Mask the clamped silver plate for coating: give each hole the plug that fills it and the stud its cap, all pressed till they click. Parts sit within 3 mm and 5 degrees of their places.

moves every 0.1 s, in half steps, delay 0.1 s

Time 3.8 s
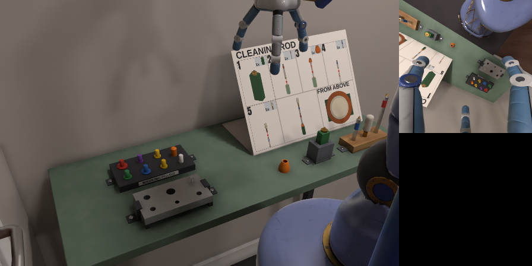C533 R536570431499600500410499457142t500418647i571541647m429541647e575505359

hold
R493508503t500506500i495497500m505497500
R479520509t500512500i490494500m510494500
R461536516t500511500i490494500m510494500
R447548520t500509499i491495499m509495499
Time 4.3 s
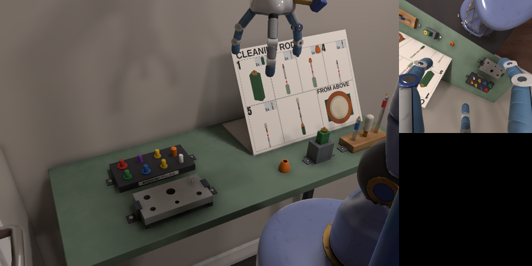C533 R532574433500600499410499457125t500429647i561535647m439535647e572506362

R435560524t500506500i491495500m509495500
R426568529501498502500t500505500i490495500m510495500
R421572533t500506500i490494500m510494500
R423574532t500507500i490494500m510494500
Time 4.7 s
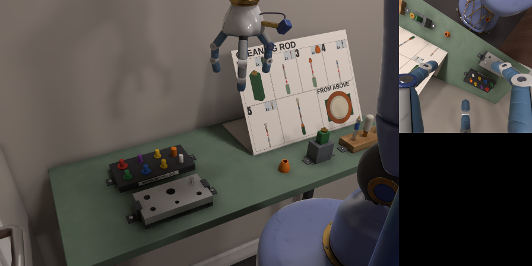C533 R519586438500600499410499456106t500436647i551530647m449530647e564507369

R421574530t500508500i490494500m510494500
R420574531503500500500t500508500i490494500m510494500
R420574531t500508500i490494500m510494500
R420574531t500508500i490494500m510494500
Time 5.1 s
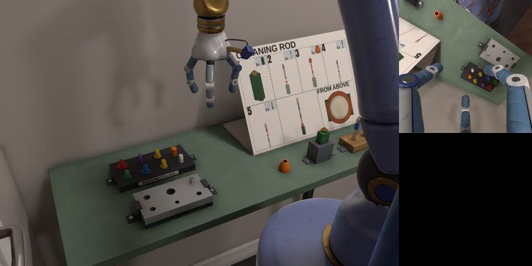C533 R503602444501600499410500456081t500446647i539523647m461523647e550512380

R420574531501498502500t500508500i489494500m511494500
R420574531t500511500i489494500m511494500
R427580528t500512500i489494500m511494500
R439588524t500512500i490494500m510494500
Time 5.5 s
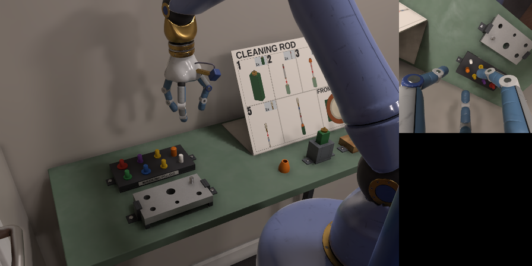C533 R486619451501600499410500456050t500460647i525515647m475515647e533526393

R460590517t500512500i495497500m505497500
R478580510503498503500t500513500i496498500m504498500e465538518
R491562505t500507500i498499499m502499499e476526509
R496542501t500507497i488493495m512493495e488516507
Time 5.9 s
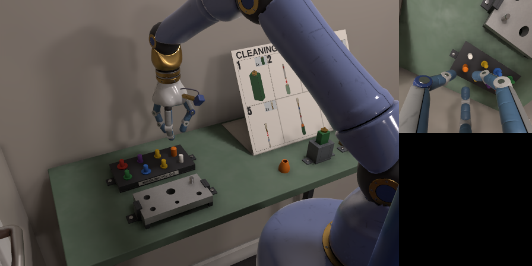C533 R480636454500600499411500455030t500474647i519511647m481511647e525535398

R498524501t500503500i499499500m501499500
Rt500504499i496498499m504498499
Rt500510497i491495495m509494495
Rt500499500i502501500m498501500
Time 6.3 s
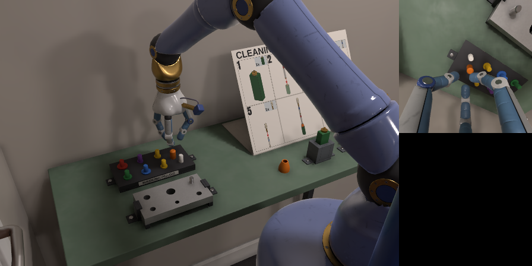C533 R479639454500600500411500455015t500481645i512507644m488507644e525536399

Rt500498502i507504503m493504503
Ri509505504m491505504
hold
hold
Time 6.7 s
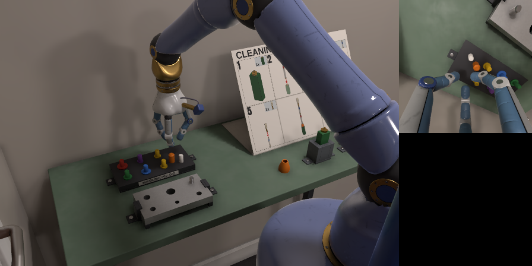C533 R479639454500600500411500455025t500479647i518510646m482510647e525536399

R500500490500486500500
R500500477500470500500
R499502467500462500500
R498504466500462500500
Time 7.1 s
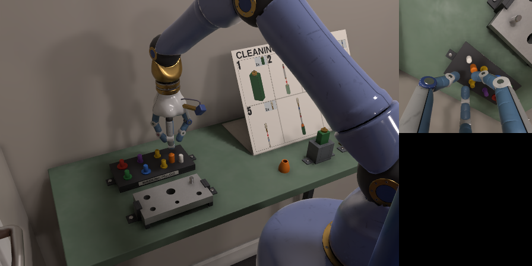C533 R479639450499600500420500441026t500479647i518511647m482510647e526534398

R498508476499462498500
R500510487499464498500
R500508497500478500500
hold
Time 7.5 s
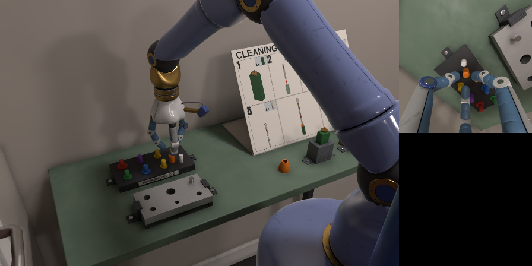C533 R479641446500600500435500424026t500479647i518511647m482510647e527533398

hold
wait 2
R502518499
R502534499t500503500i498499500m503499500
R500534500t500506500i496497500m505498500
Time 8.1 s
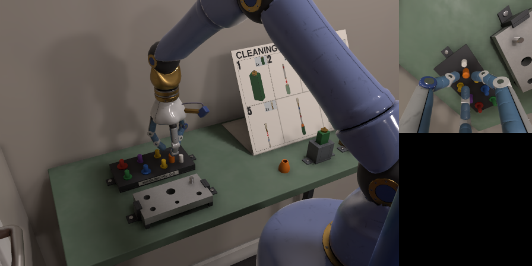C533 R479644446500600500436500424026t500479647i518511647m482510647e526535399

R500520500i496497500
R500510500t500506500i495497500m505497500
Rt500505500i495498500m504497500
Rt500506500i495498500m505497500
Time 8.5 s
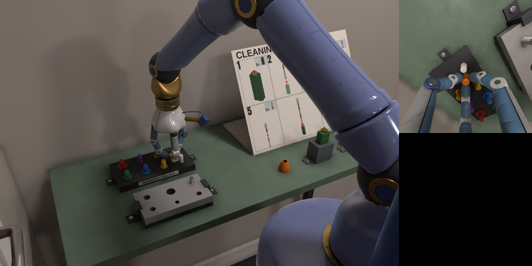C533 R479648446500600500435500424015t500485647i514508647m486508647e525536400

Rt500503498i497498498m503498498
Rt500505496i493495495m507495495
Rt500508495i489493493m511493493
R500496500
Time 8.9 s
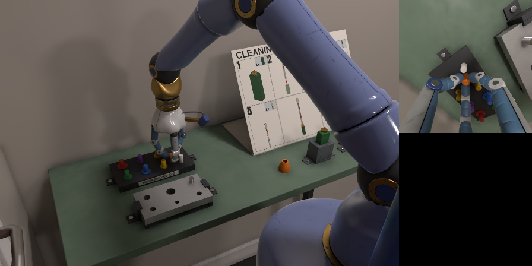C533 R479648446500600500435500424011t500487646i512507646m488507646e525536400

R500484500500508500500
R500470497500518500500t500508496m510495494
R504454492500522500500
R510444484500524500500
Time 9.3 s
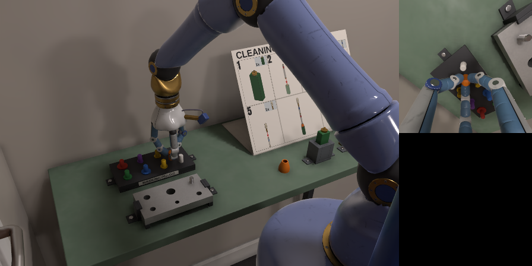C533 R479644446500600500430500429010t500488646i512506646m489507646e527533397

R526458459500524500500
R539480430500524500500
R546494417500522500500
R546498417499522498500e526458446
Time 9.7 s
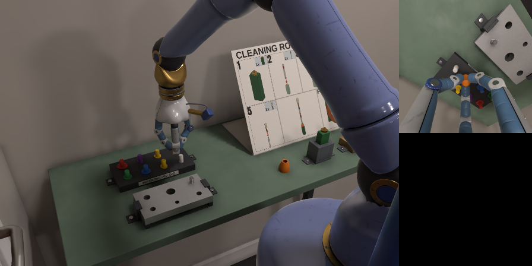C533 R485637436499600501418500442010t500488646i512506646m489507646e532523388

R542502428499522498500e521468452
R535504441499522498500e517476463
R521510462497514500500
R509512482
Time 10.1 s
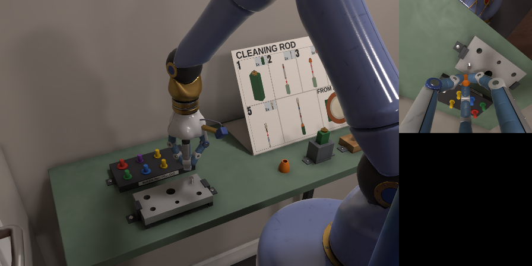C533 R492637423500600501411500454010t500488646i512506646m489507646e536519381

R504510492
hold
hold
hold
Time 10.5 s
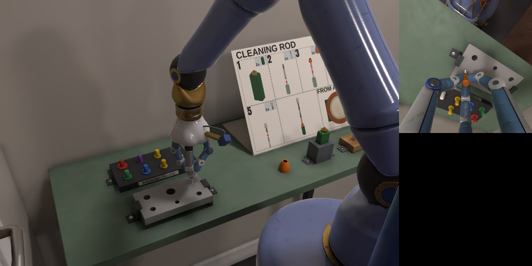C533 R493639420500600500410500456010t500488646i512506646m488507646e536518380

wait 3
R501500502
R504504499
R504506499
R500506500
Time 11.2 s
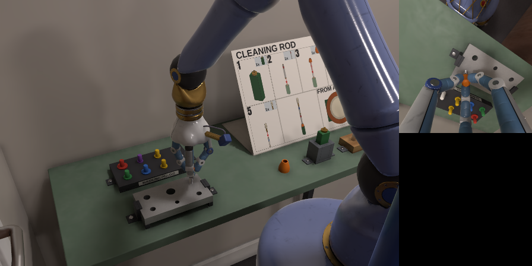C533 R494639420500600500410500456010t500488646i512506646m488507646e536518381

R497506503
R497506503
R498506501
R500508500
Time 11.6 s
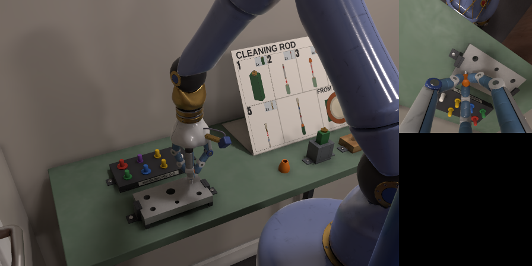C533 R494640420500600500410500456010t500488646i512506646m488507646e535519381

R500510500
R500512500
R500510500
hold
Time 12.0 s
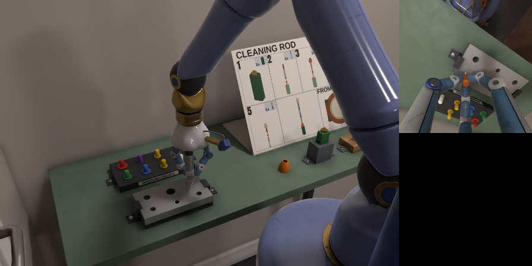C533 R493643420500600500410500456010t500488646i512506646m488507646e534520382

hold
Ri489495494m510494495
hold
R500504500t500512494i483492490m516491491
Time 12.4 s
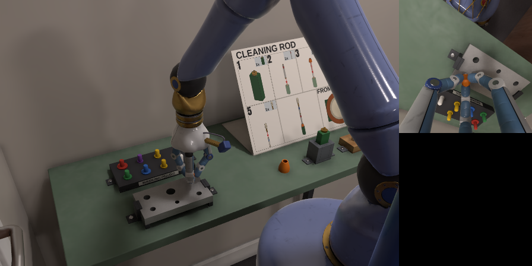C533 R493643420500600500410500456010t500488646i512506646m488507646e534520382

R500512500t500517491i478488485m523487485
R500518500t500518490i478488484m523487484
R500518500
R500518500i478489485
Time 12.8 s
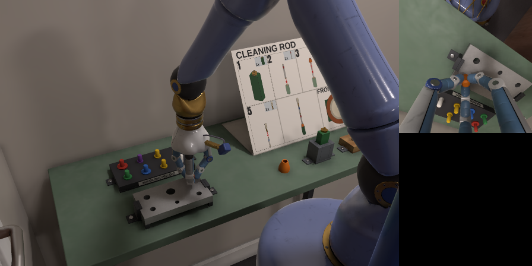C533 R494645421500600500410500456009t500489646i511506645m488507646e533521383

R498518501i478489486m522488485
R498512501
R500502500
R500500500
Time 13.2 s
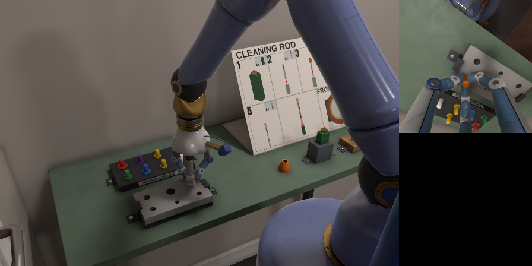C533 R494645421500600500410500456008t500489645i511506645m489507645e532521383

R500500500
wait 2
R498498501t500509496i488494494m512493494
Rt500501500i499500500m501500500
R498494501t500499500i501500500m499500500
R500490500t500499499i501501499m499501499
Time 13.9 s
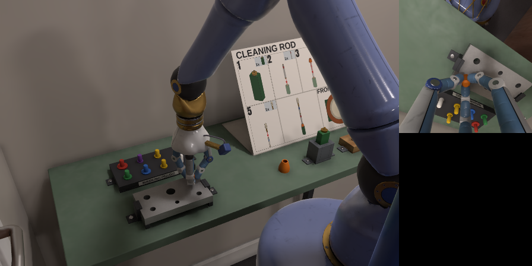C533 R494645421500600500410500456011t500487647i513507646m487507646e533521383

R500474500t500499499i501501499m499501499
R495458504t500498499i501501499m498501499
R473462527
R450478553t500497501i501501501m499501501
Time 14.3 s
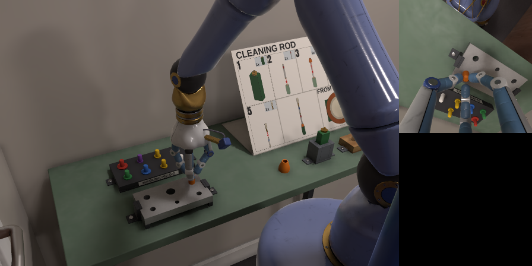C533 R493640421500600500410499456015t500485646i514508645m486508645e535519381

R436492570t500497501i501501501m499501501
R433498570i501501501m499501501
R441508563503502500500
R449518554t500499500e459548528
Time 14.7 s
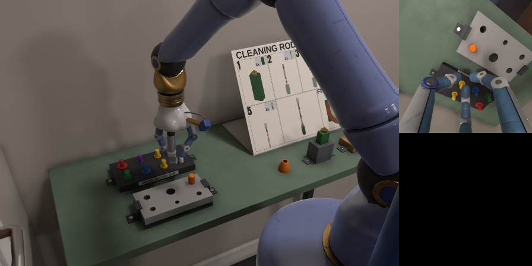C533 R481637433500600499410500456020t500482646i515509646m485509646e529526388

R470524532501500502500i501501500e470536517
R487526513
R497516503
hold
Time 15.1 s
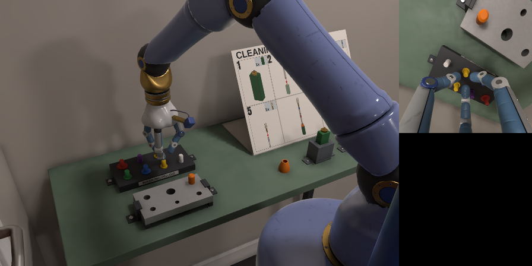C533 R474642441500600500410500456021t500481646i516509646m484509646e522534393

hold
R502500499
hold
hold
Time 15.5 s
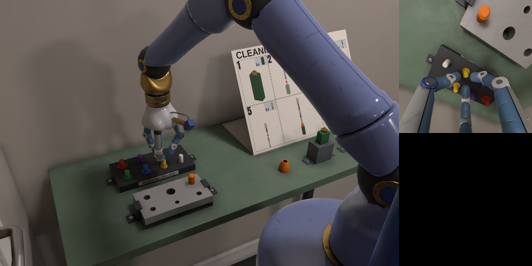C533 R474642441500600500410500456021t500481646i516510646m484509646e522534393

hold
R500518500
R500534500t500503500i498499500m502499500
R500534500t500505500i497498500m503498500
R502520499i497498500m504498500
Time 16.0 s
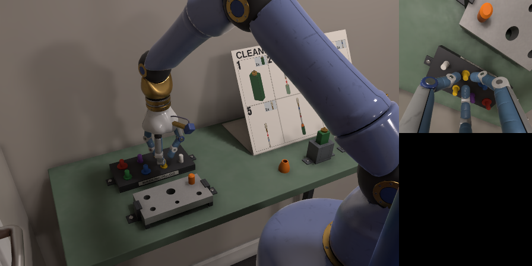C533 R474647441500600500410500456019t500483647i516509646m485509646e521536394

R502510499t500505500i496498500m504498500
Rt500505500i496498500m504498500
Rt500505500i496498500m504497500
R500498500t500499500i496498500m499500500
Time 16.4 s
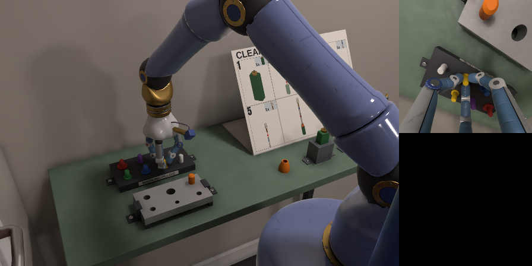C533 R474649441500600500410500456010t500488647i512507646m489507647e520537394

Rt500503498i497498498m504497498
Rt500508496i492495495m509494494
R500496500t500509496i492495495m511494494
R500482500i492495495
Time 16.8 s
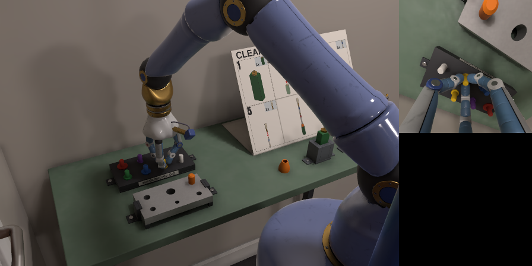C533 R474649441500600500410500456008t500489647i510506646m489506647e520537394

R500464500
R500442500m509494495
R505430493
R528442467
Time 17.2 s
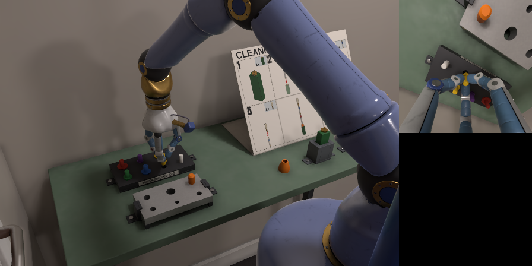C533 R474640441500600500410500456007t500489646i510506646m490506646e524532391

R552462437t500509495i490494494m511493493
R568480416t500510495i489493493m512492492
R573494410i488493493m513492492
R573500410
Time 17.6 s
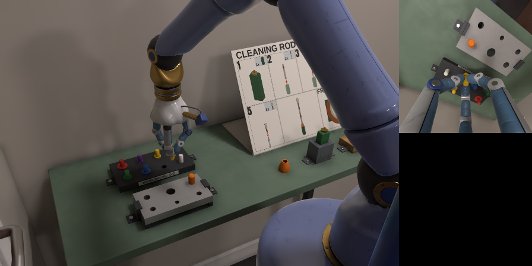C533 R483633430499600501410500456007t500490646i510506646m490506646e532522384

R570504415
R551522436
R531542462
R513542484t500508496i490494494m510493494
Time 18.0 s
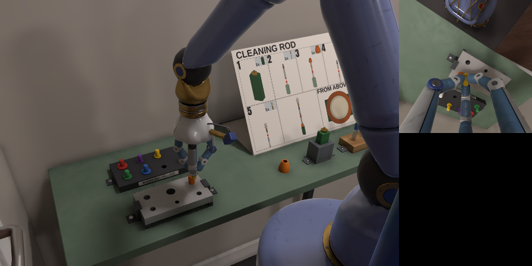C533 R496634413499600501410500456006t500490646i510506646m490506646e542514375

R505530493t500507497i492496496m508494496
R500514497
Rm509494495
hold
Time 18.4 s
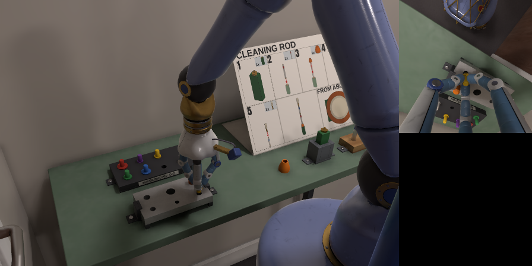C533 R498641411500600500410500456007t500489646i510506646m489506646e539516377

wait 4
R501500502
R503502500
R501506502
R498508501
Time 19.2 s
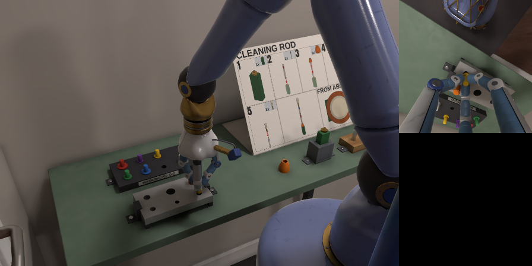C533 R498641411500600500410500456007t500489647i510506646m490506646e539516377

R497510503e489506499
R498510501e489506499
R500510500
Rt500508496i492494495m510494494
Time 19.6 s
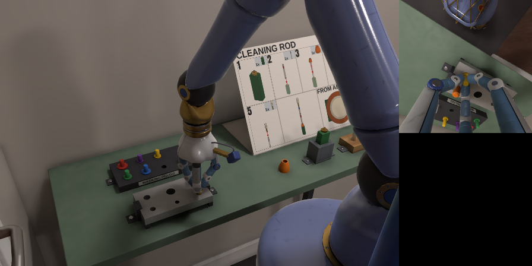C533 R498643411500600500410500456007t500489647i510506646m490506646e537517377

hold
hold
R502506499t500509495i490494494m511493493
R502514499t500515491i482490488m519489487
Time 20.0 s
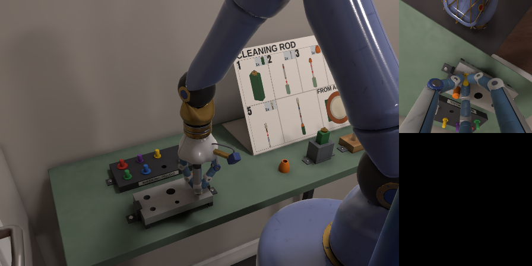C533 R498644411500600500410500456007t500489646i510506646m490506646e536517378

R500520500t500519488i478487484m523486483
R500522500t500520488i476486483m524485482
R500524500t500522486i473485479m527484479
Rt500524484i471483476m529482475
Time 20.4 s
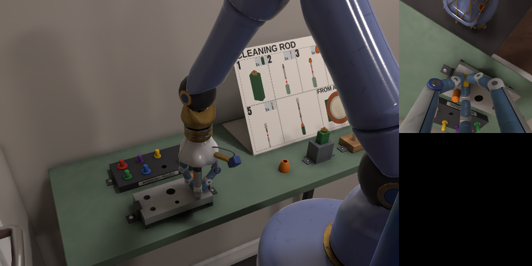C533 R498646411500600500410500456005t500491645i510505645m491506645e535518378

R500510500t500525483i469483474m530482474
R500500500
R500498500
hold
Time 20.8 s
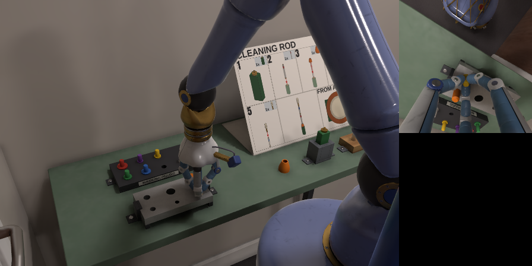C533 R498646411500600500410500456005t500491645i510506645m491506645e536518378

Rt500523485i472484477m528483477
Rt500518490i478487484m523486484
Rt500514493i483490489m518489489
R500498500t500505498i494496497m507496497
R500498500t500500499i500501500m500500499
R500496500t500499499i500501499m500500499
R500490500t500499499i501501499m499501499
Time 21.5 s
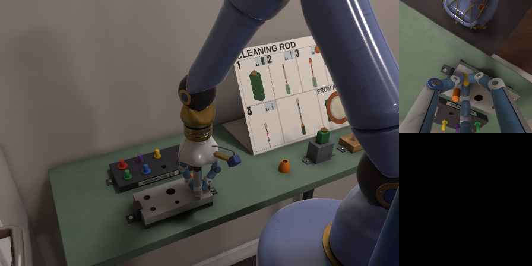C533 R498645411500600500410500456009t500488646i512507646m489507646e536518378

R500472500t500499499i501501499m499501499
R497458505t500497500i503501500m497502500
R477462532t500496500
R455478562t500496501i503501501m497501501
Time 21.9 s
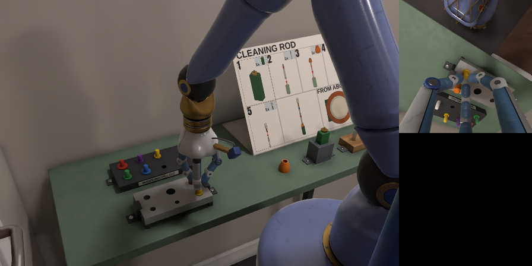C533 R498639412500600500410500456014t500486645i513508645m487508645e539516376

R442492581t500497501i502501501
R442498583t500497501m498500501
R440500582i501501501
R440500582e456548541
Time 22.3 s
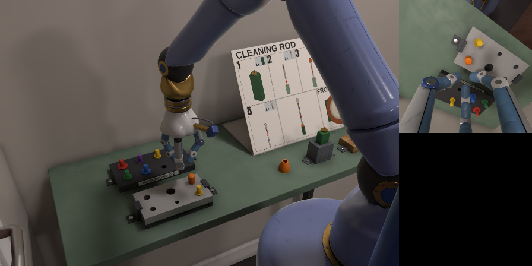C533 R486637428500600499410500456020t500482646i516509646m485509646e533522384

R440500585
R440502582
R447508574
R455516562
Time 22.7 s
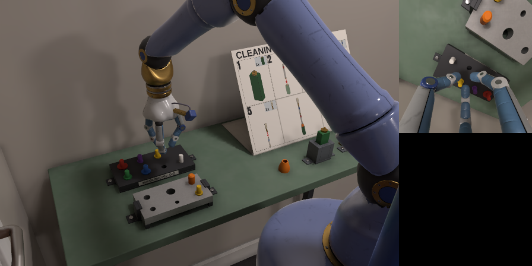C533 R473638447500600499410500456021t500481647i516509647m484509647e522536396

R472524538
R488528517
R497518503
hold
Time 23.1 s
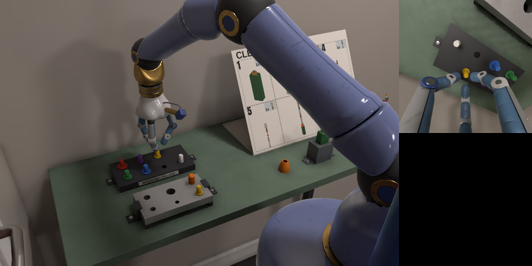C533 R469642452500600499410500456021t500481647i516509647m484509647e519542400

hold
hold
hold
R500514500
R499528498t500503500i497498500m502499500
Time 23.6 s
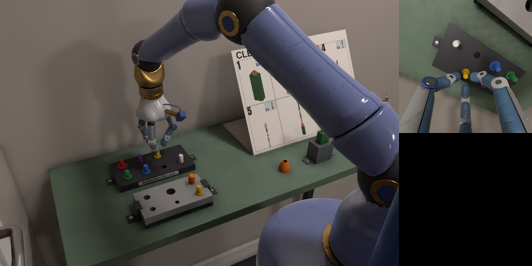C533 R469643452500600500410500456021t500481647i516509647m484509647e519543400

R499532498t500505500i495497500m504498500
R500520500t500505500m504498500
R500510500t500505500i495497500m505497500
Rt500505500i495497500m505497500
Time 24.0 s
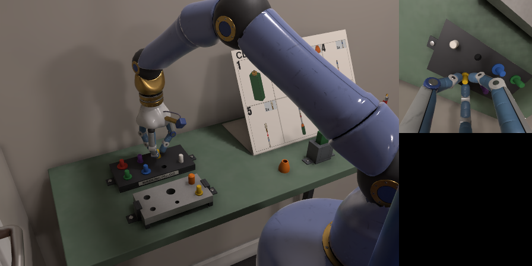C533 R469648452500600500410500456012t500486647i512507647m488507647e518545401

Rt500503500i495497500m505497500
Rt500504498i495497497m505497497
Rt500508495i490494493m510494493
Rt500511493i486492490m514492490
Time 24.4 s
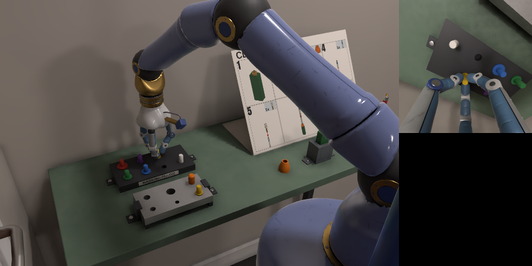C533 R469648452500600500410500456008t500488647i510505648m489506647e518545401

R500498500
R501484502t500510495m513493492
R502468499i487493492
R501456486
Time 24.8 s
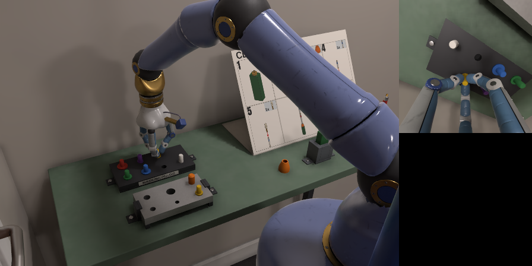C533 R469647452500600500410500456006t500488646i509505646m490506646e518545400

R502452468
R505466439
R508486414e507454445
R506498400
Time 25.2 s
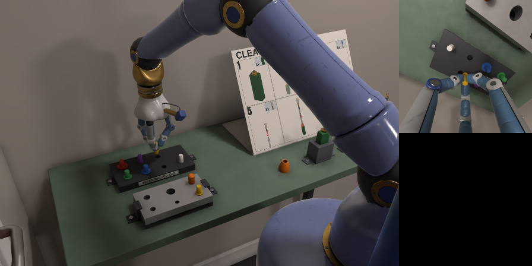C533 R469639443499600500410499456006t500488646i509505646m490506646e521534392

R505498398
R507498401
R508500398
R508500398
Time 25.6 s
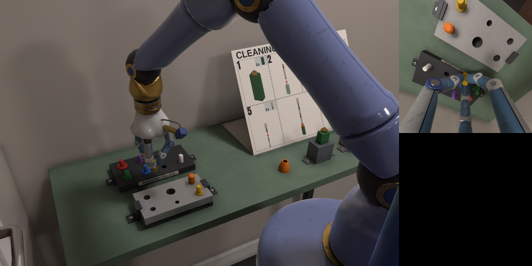C533 R471639422499600500410500456006t500488646i509505646m490506646e524526381

R506500403
R505502414
R503504431
R503508456
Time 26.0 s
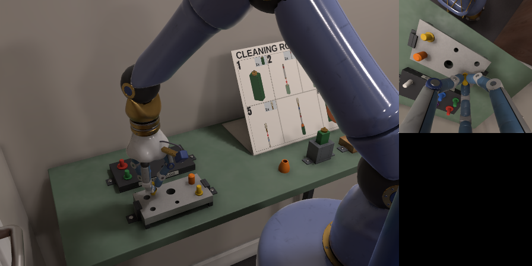C533 R472639405500600501410500456006t500488646i509505646m490506646e526523374

R501512479
hold
hold
R500500500
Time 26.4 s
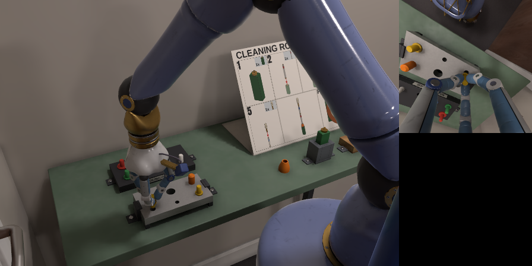C533 R472641399500600500410500456006t500488646i509505646m490506646e525522371

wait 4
R502500499
R502502496m512492492
R502506496
R499508498
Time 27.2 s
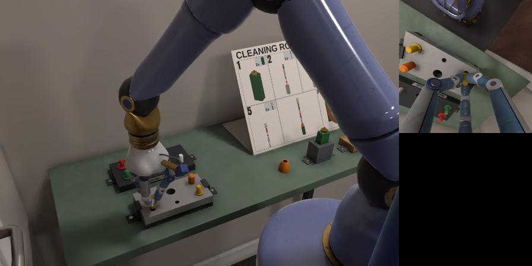C533 R472641398500600500410500456006t500488646i509505646m490505646e525523371

R497510500
R498510501
R500510500
hold
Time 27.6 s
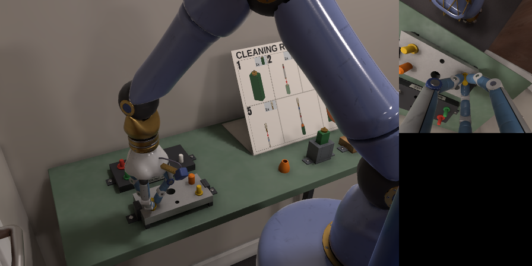C533 R472643398500600500410500456006t500488646i509505646m490505646e524524372

hold
hold
R500506500t500513493i484491489m516490490
R500514500t500521487i474486479m525485480
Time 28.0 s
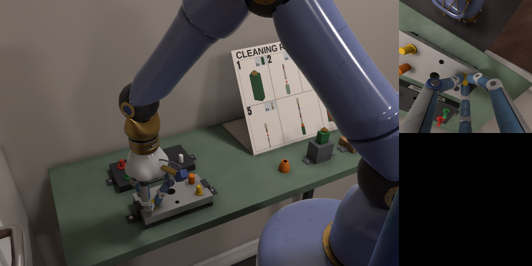C533 R472644398500600500410500456006t500488646i509505646m490505646e524524372

R500520500t500526483i469483473m531482473
R500524500t500526483i469483473m531482473
R500524500i469483473
hold
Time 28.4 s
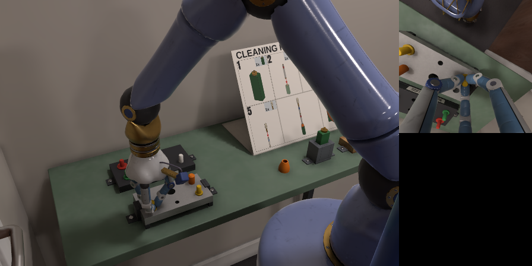C533 R472646398500600500410500456005t500489645i508504645m490505645e523524372

R500512500
R500502500e498500494
R500500500
hold
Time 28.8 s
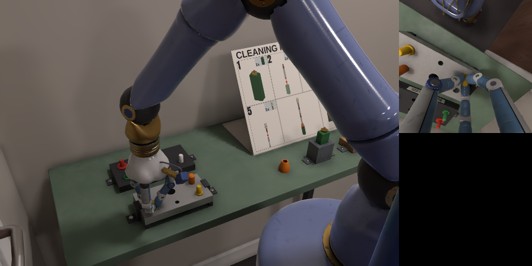C533 R472645398500600500410500456005t500489645i508504645m490505645e523524372

hold
Rt500514493i483490489m518490489
R500498500t500499500i499500500m501500500
R500496500i501500500m499500500
R500492500t500499499i501501499m499500499
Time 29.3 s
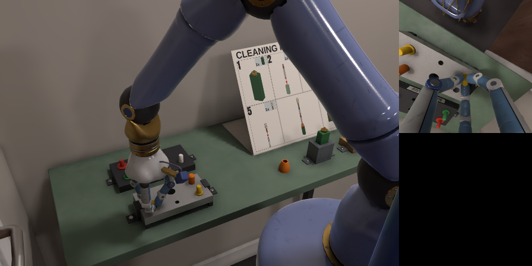C533 R472645398500600500410500456009t500487646i510505646m489506646e523524371

R500474500t500499499i501501499m499501499
R497458505t500498499i501501499m499501499
R480462532t500497500i503502500m497502500
R462478561t500497501i505503501m497502501
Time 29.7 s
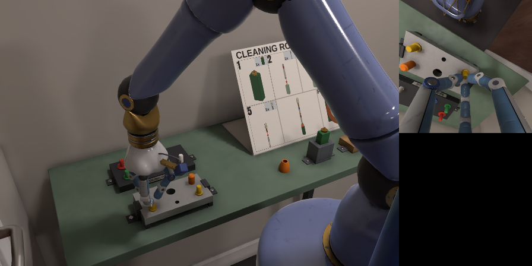C533 R470639400500600500410500456013t500485645i512506645m487507645e525522372

R451492579t500497501m497502501
R449498580
R447500581
R447502581m499501500
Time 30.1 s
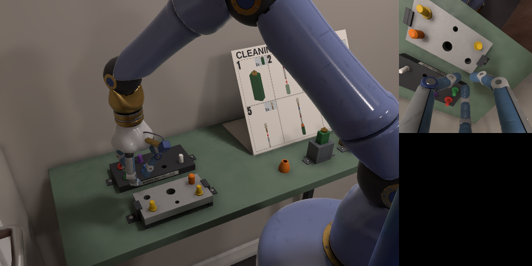C533 R461637414501600499410500456020t500482646i516509646m484509646e520528378

R454508573i501501500
R461514560t500499500
R476522537
R490526516e485522504
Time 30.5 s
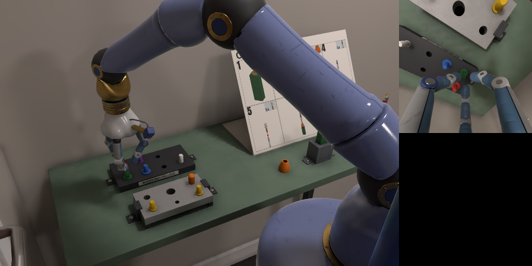C533 R452640429501600499410500456022t500481646i517509646m484509646e513542388

R498516504
hold
hold
R500500500
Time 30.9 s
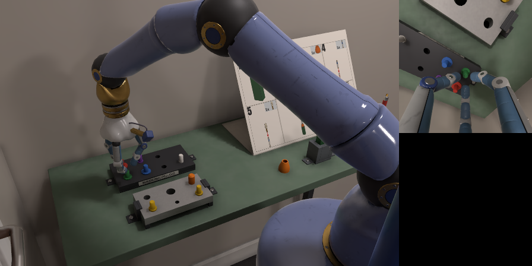C533 R452642430500600500410500456022t500481646i517510646m484509646e511543388

hold
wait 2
R502516499
R502532499t500502500i498499500m502499500
R500532500t500504500i496498500m504498500
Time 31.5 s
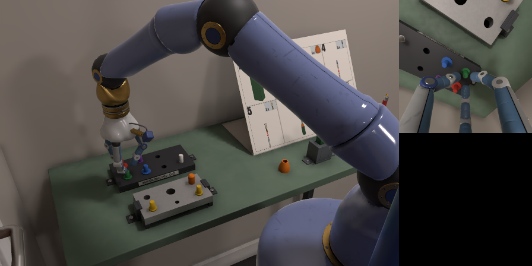C533 R452645430500600500410500456022t500481646i517510646m484509646e511544388

R500520500
R500510500t500504500i496498500m504498500
Rt500504500i496498500m504498500
Rt500504500i496498500m504498500
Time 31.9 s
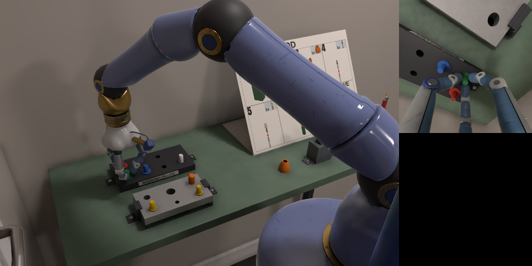C533 R452649430500600500410500456012t500486646i512507646m488507646e510545389

Rt500504500i496497500m504498500
Rt500502499i497498498m503498498
Rt500505497i492495495m508495495
R502498499t500509495i487493492m513493492
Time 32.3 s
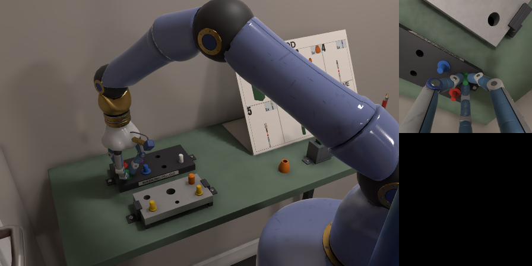C533 R452649430500600500410500456009t500487647i511506647m490506647e510545389

R502482499t500510495i487493492m513493492
R503464497
R512454483
R527454463
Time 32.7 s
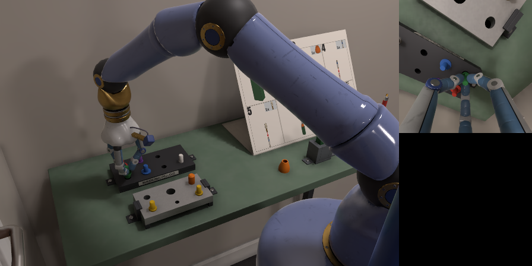C533 R452644429500600500410500456007t500488646i510506646m490505646e511543388

R546468437
R558488419
R558500419
R548504433
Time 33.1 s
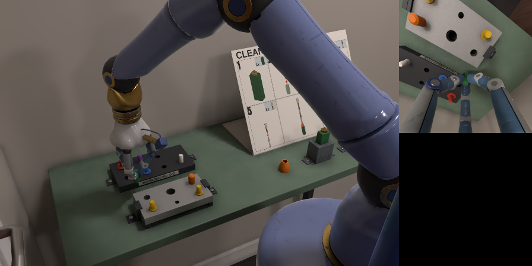C533 R463639414499600500410499456007t500488646i510506646m490505646e520529379

R532508456
R516512479
R507510492
hold
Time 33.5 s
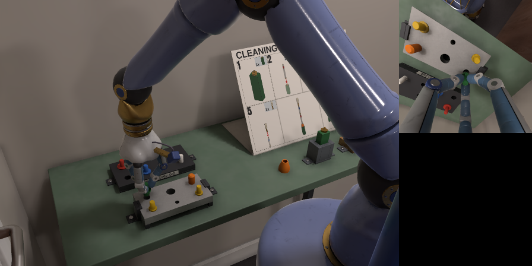C533 R468641408500600500410500456007t500488646i510506646m490505646e522526376

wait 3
R500500500
hold
hold
R500500500
R500502500
R500506500
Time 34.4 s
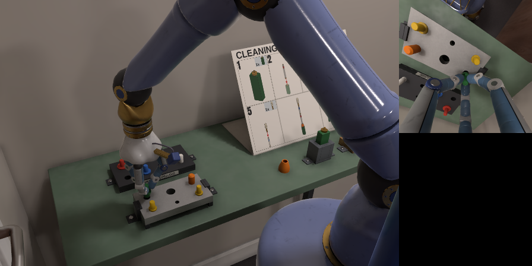C533 R468641407500600500410500456007t500488646i510506646m490505646e522526376

R498510501
R498510501
R498510501
R500508500
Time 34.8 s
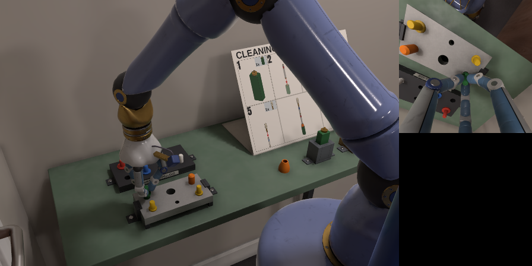C533 R467643408500600500410500456007t500488646i510506646m490505646e521527376

hold
R500502500
hold
hold
R502506499t500513493i485490490m515492490
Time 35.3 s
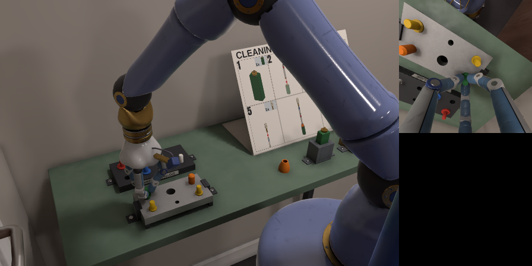C533 R467644408500600500410500456007t500488646i510506646m490505646e521528377

R502514499t500521487i475485481m525486481
R500520500t500525482i470482473m530483474
R500522500t500525483m530483474
R500524500i470482474
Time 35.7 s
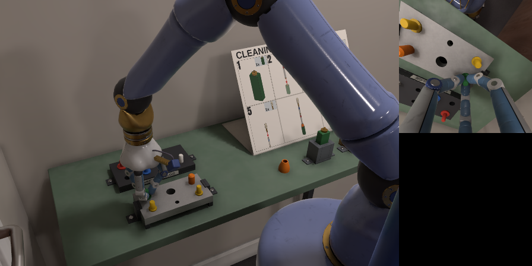C533 R467646408500600500410500456005t500490645i509505645m491505645e520528377

Ri469482474m530483474
R500510500e495504494
R500500500
R499498498
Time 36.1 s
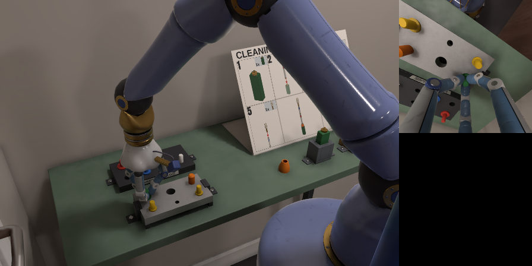C533 R467646408500600500410500456005t500490645i509505645m491505645e520528376

hold
hold
Rt500513493i483490489m517490489
R500498500t500501500i499500500m501500500
R500494500t500499500i501500500m499500500
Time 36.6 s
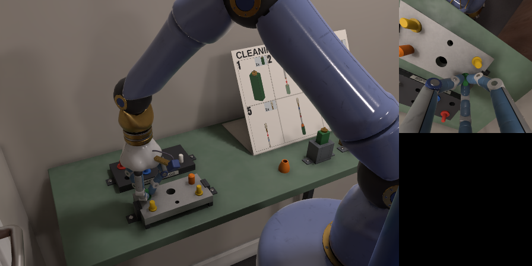C533 R467645408500600500410500456007t500488646i510506646m490505646e520528376

R500490500t500499499i501501499m499501499
R500472500t500499499i501501499m499501499
R497458505t500498499i501501499m499501499
R481462534t500498500i503502500m497502500
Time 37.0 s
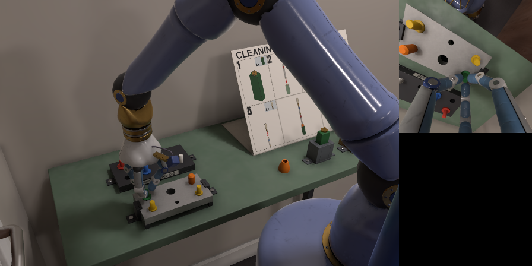C533 R467642408500600500410500456010t500486645i512507645m489506645e521527376

R462478564t500497501i503502501m496502501
R449492583t500497501i503502501m496502501
R446498585m497502501
R446500585t500498501i502501501
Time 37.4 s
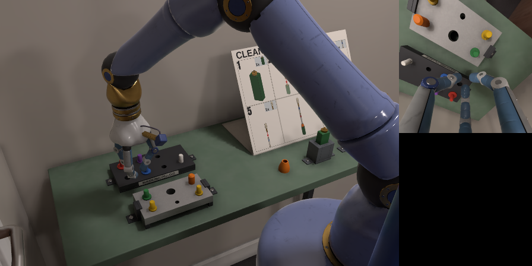C533 R458637423500600499410500456019t500482646i515509646m485509646e516534384

R447502584m499501501
R452508575
R459516564
R473524540
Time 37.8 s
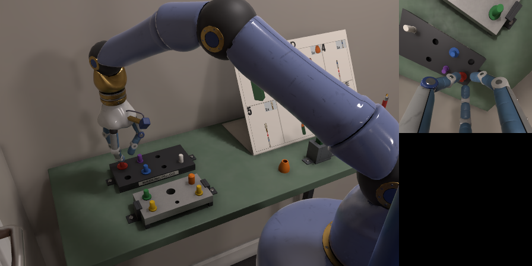C533 R449638437501600499410500456021t500481647i516509647m483509647e511546392

R488526517
R497518503
R500506500
hold
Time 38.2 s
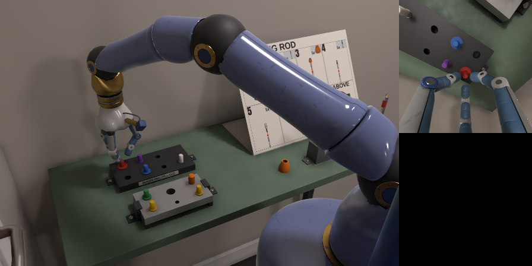C533 R446643441500600499410500456021t500481647i516509647m483509647e509553395

hold
hold
R500516500
R501530502t500503500i498499500m503499500
R501532502t500505500i496497500m504497500
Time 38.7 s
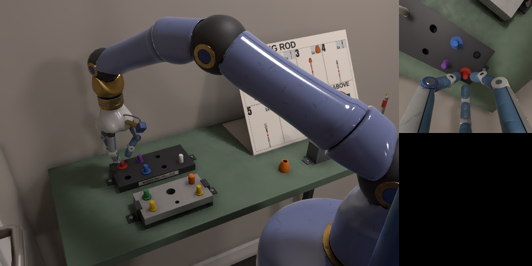C533 R446645441500600500410500456021t500481647i516509647m484509647e509554395

R500520500t500505500i496497500m505497500
R502510499t500505500i495497500m505497500
Rt500505500i495498500m505497500
R500500500t500505500i495498500m505497500
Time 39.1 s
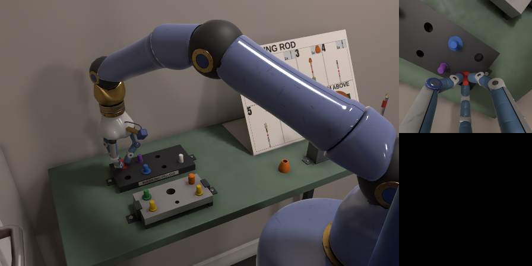C533 R446649441500600500410500456009t500488647i511506647m489506647e508556396

Rt500503498i496498497m505497497
Rt500506496i491494494m510495494
Rt500510493i486492490m514492490
R500496500
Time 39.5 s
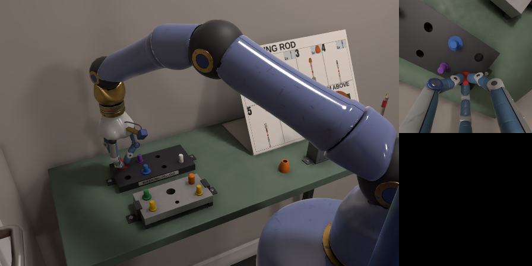C533 R446649441500600500410500456007t500489646i511505646m490505647e508556396

R500484500t500510495i487493492
R502468499m513493492
R512454490e510464481
R526448479
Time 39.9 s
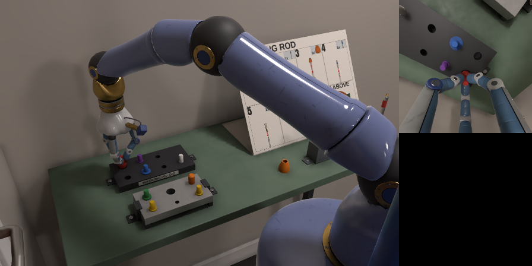C533 R447643440500600500410500456006t500489646i510505646m490505646e509552394

R550462460
R571484445
R582496436
R584498432
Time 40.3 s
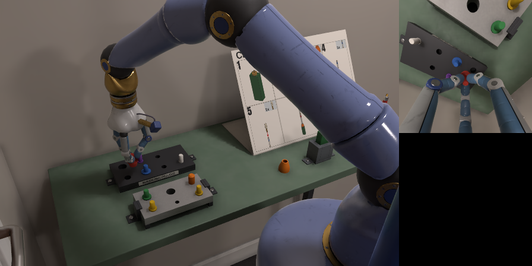C533 R460638430499600500410499456006t500489646i510505646m490505646e517535387

R584500432
R581500435
R571502442
R557506453
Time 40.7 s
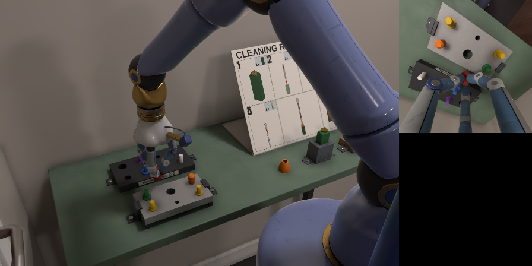C533 R476638417499600501410499456006t500489646i510505646m490505646e528523379

R534512472
R516514487
R505512496
hold
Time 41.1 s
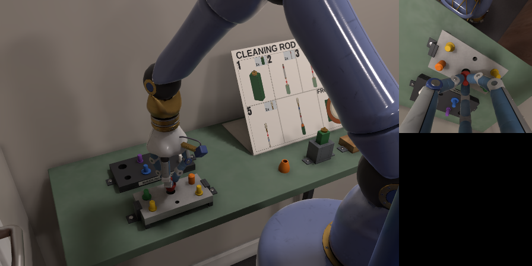C533 R481641413500600500410500456006t500489646i510505646m490505646e530521378

R500500500
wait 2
R500500500
R500502500
R500506500
R498508501
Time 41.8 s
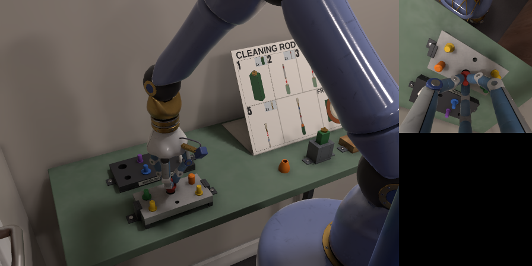C533 R481641413500600500410500456006t500489646i510505646m490505646e529522378

R498510501
R498510501
R500510500
hold
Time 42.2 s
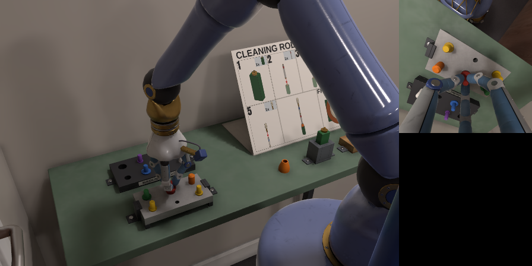C533 R481644413500600500410500456006t500489646i510505646m490505646e528523379

hold
hold
R500506500t500513493i484491490m516491489
R502514499t500521487i474485481m526485480
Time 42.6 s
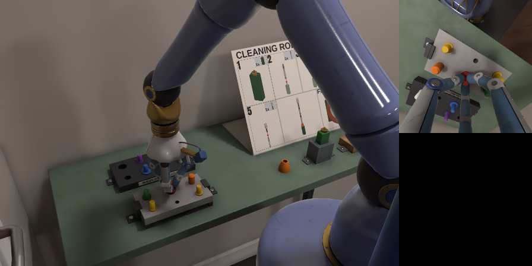C533 R481644413500600500410500456006t500489646i510505646m490505646e527523379

R502520499t500526483i469482474m531482473
R502522499t500526483i469482473
R500524500t500525483
Ri469483473m531483473
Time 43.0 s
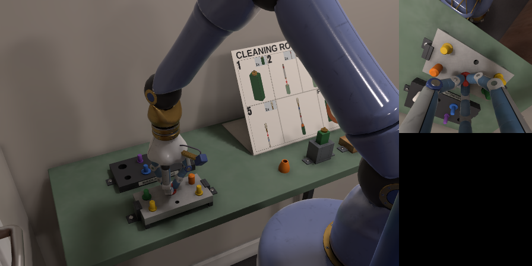C533 R481646413500600500410500456005t500490645i510505645m491505645e527524380

R500510500e492504496
R500500500
R502500499
hold
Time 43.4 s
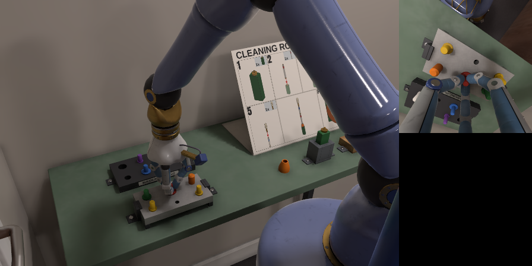C533 R481646413500600500410500456005t500490645i510505645m491505645e526524379

hold
R500500500t500513493i482490489m517490489
R500498500t500500499i499500500m501500500
R500494500t500499500i501500500m499500500
R500490500t500499500i501501500m499501500
R500472500t500499499i501501499m499501499
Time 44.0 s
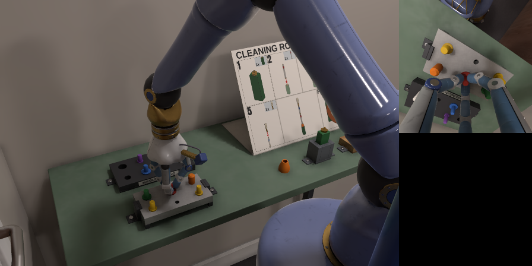C533 R481645413500600500410500456010t500487646i512506646m489506646e527523379

R495456507t500498499i501501499m499501499
R476462535t500497500i503501500m497502500
R456478566t500496501i503502501m496502501
R443494585t500497501i503502501m497502501
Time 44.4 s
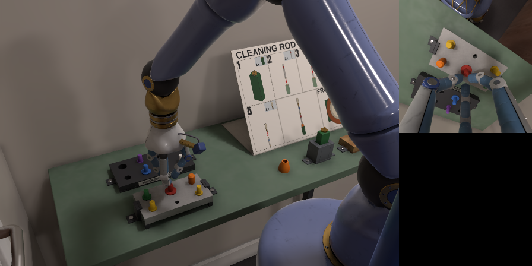C533 R478638417500600500410500456014t500485645i514507646m487507646e527524380

R441498586t500497501m498502501
R438500586
R440502585m499501500
R445508578
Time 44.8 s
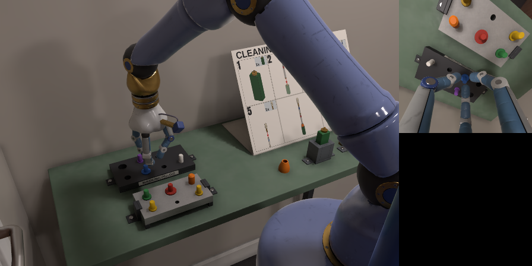C533 R466637435501600499410500456020t500482646i516509646m485509647e519536391

R456516564i501501500m499500500
R472524538
R488526517
R495518504e491510495
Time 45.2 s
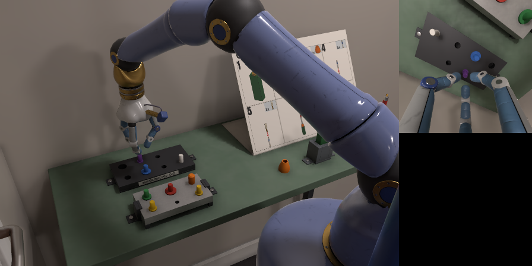C533 R458641446500600499410500456021t500481646i516509646m484509646e514547398

Re494502492
hold
hold
hold
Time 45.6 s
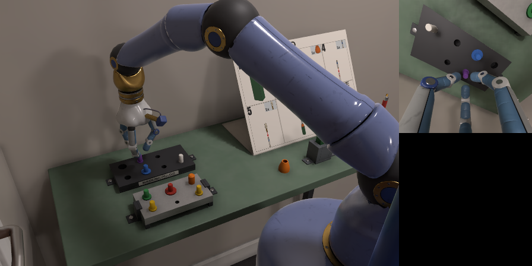C533 R458643446500600500410500456022t500481646i517510646m484509646e513547397

hold
R500516500
R501530502t500502500i498499500m502499500
R501530502t500504500i496498500m504498500
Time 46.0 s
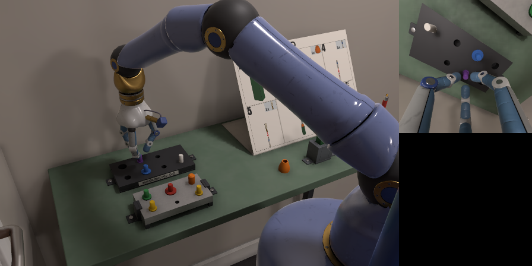C533 R458645446500600500410500456021t500481646i517510646m484509646e513547397

R500520500t500504500
R500510500t500504500i496498500m504497500
Rt500504500i496498500m504497500
Rt500504500i496498500m504497500
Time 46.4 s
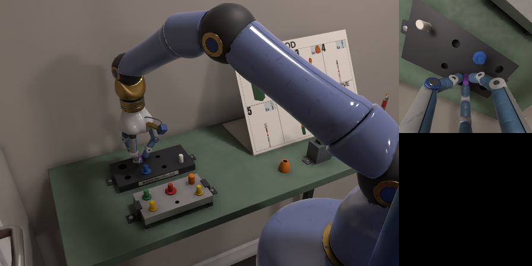C533 R458649447500600500410500456011t500487646i512507647m488506647e512550398

Rt500505500i496497500m505498500
Rt500503498i495497497m505497497
Rt500507496i490494494m510494494
R500498500t500510493i486492490m514492490
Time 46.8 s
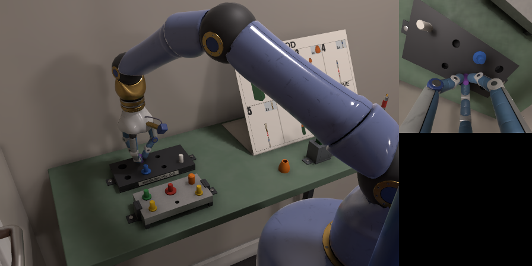C533 R458649447500600500410500456007t500488646i511506647m490505647e512550398

R500484500t500510494i487493491
R500464500t500509495i488493492
R502442499
R507432489m513494493
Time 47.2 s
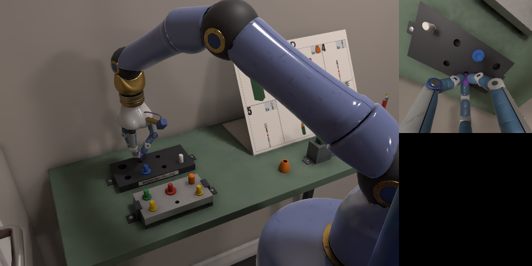C533 R458642447500600500410499456006t500489646i510506646m490505646e514546397

R527444460
R547466428
R559484408
R562496406
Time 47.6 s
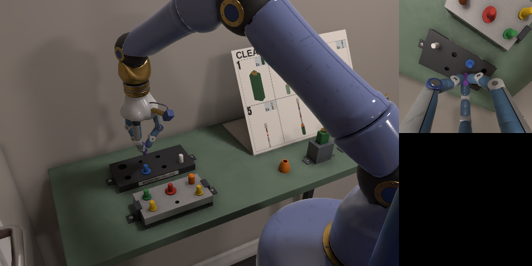C533 R466634434499600500410499456006t500489646i510506646m490505646e521532388

R564500404
R563500403
R563500403
R559504408e541462449
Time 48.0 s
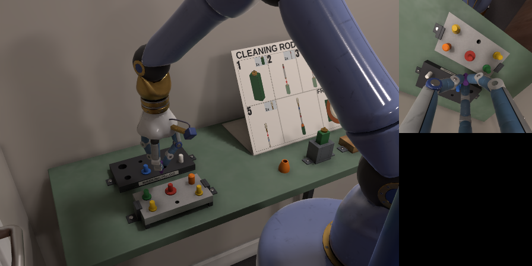C533 R477634417499600501410500456006t500489646i510506646m490505646e529522380

R547520428
R531534452
R514536479
R505528493
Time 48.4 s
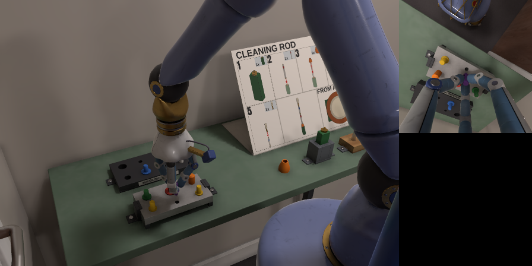C533 R485638404500600500410500456006t500489646i510506646m490505646e534517372

R502516499
hold
hold
hold
hold
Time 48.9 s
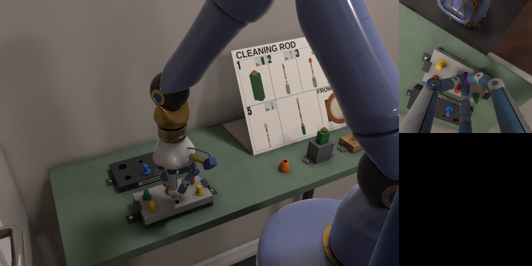C533 R486641404500600500410500456006t500489646i510506646m490505646e532518373

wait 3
R500502500
R498504501
R497508503
R497510503
R500512500
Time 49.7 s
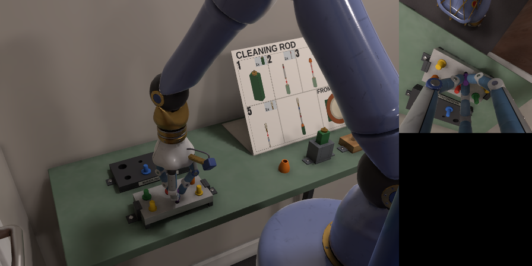C533 R485642404500600500410500456006t500489646i510506646m490505646e531519374

R502510499
hold
hold
hold
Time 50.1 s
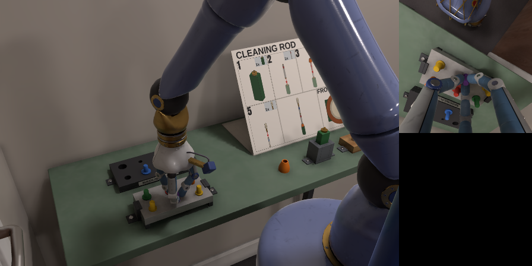C533 R485644404500600500410500456006t500489646i510506646m490505646e530520374

R500506500t500512494i485491490m517491489
R502514499t500520488i475485481m526486479
R502520499t500525484i469482474m532483472
R502522499m531483473
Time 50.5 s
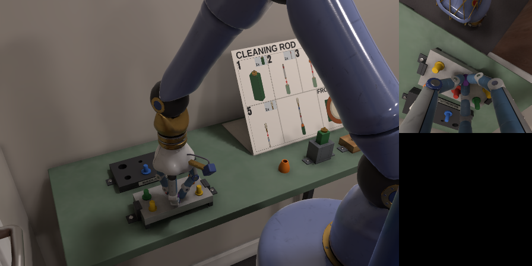C533 R485645404500600500410500456005t500490645i510506645m491505645e530520374

R500524500t500524484
R500520500i469482474
R500510500
R500500500
R500500500
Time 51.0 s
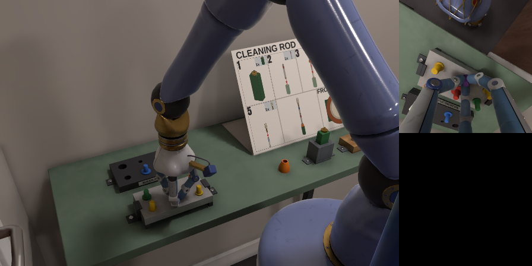C533 R485646404500600500410500456005t500490645i510506645m491504645e530521375

R500500500
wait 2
R500498500t500513493i483490489m517490489
Rt500501500i499500500m501500500
R500494500t500499500i501500500m499500500
R500490500t500501499i499500499m501500499
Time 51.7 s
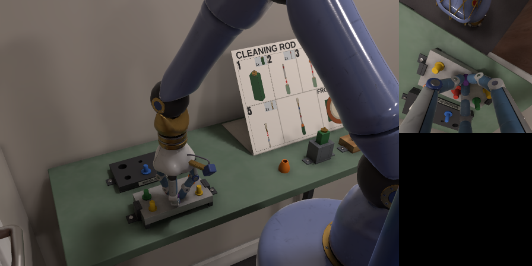C533 R485645404500600500410500456007t500489646i511506646m491505646e530520375

R500474500t500501499i499499499m501499499
R499452498t500500499i500500499m500500499
R494428499t500492500i506503500m493504500
R489416499t500485501i512507501m487508501
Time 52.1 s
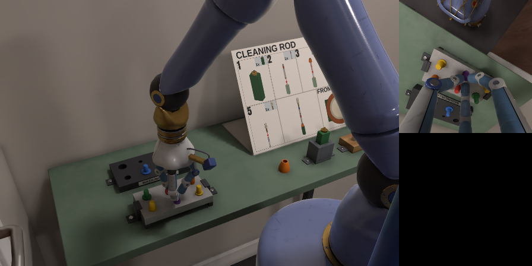C533 R485640404500600500410500456008t500489645i511507645m490505645e533518373

R483414498t500487501m488507501
R479422499t500492501i507504501m492505501
R482440499
R486460499
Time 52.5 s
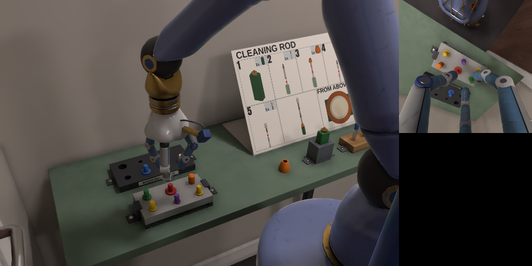C533 R481621404500600500410500456037t500473646i523513646m477513646e541513369

R492480499t500499500i501501500
R497492500
hold
hold
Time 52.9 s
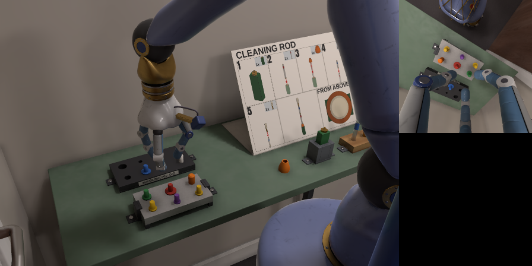C533 R480617403500600500410500456039t500472646i524514647m476513647e542513369

hold
hold
hold
hold
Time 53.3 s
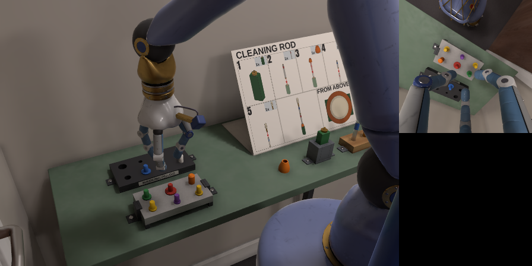C533 R480617403500600500410500456039t500472646i524514647m476513647e542513369

hold
hold
hold
hold
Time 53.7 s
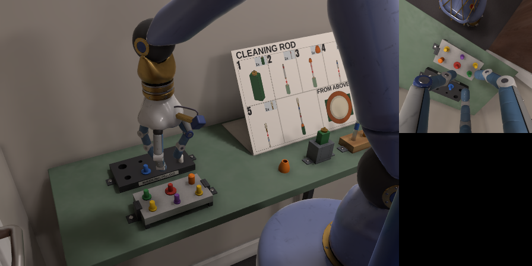C533 R480617403500600500410500456039t500472646i524514647m476513647e542513369

done
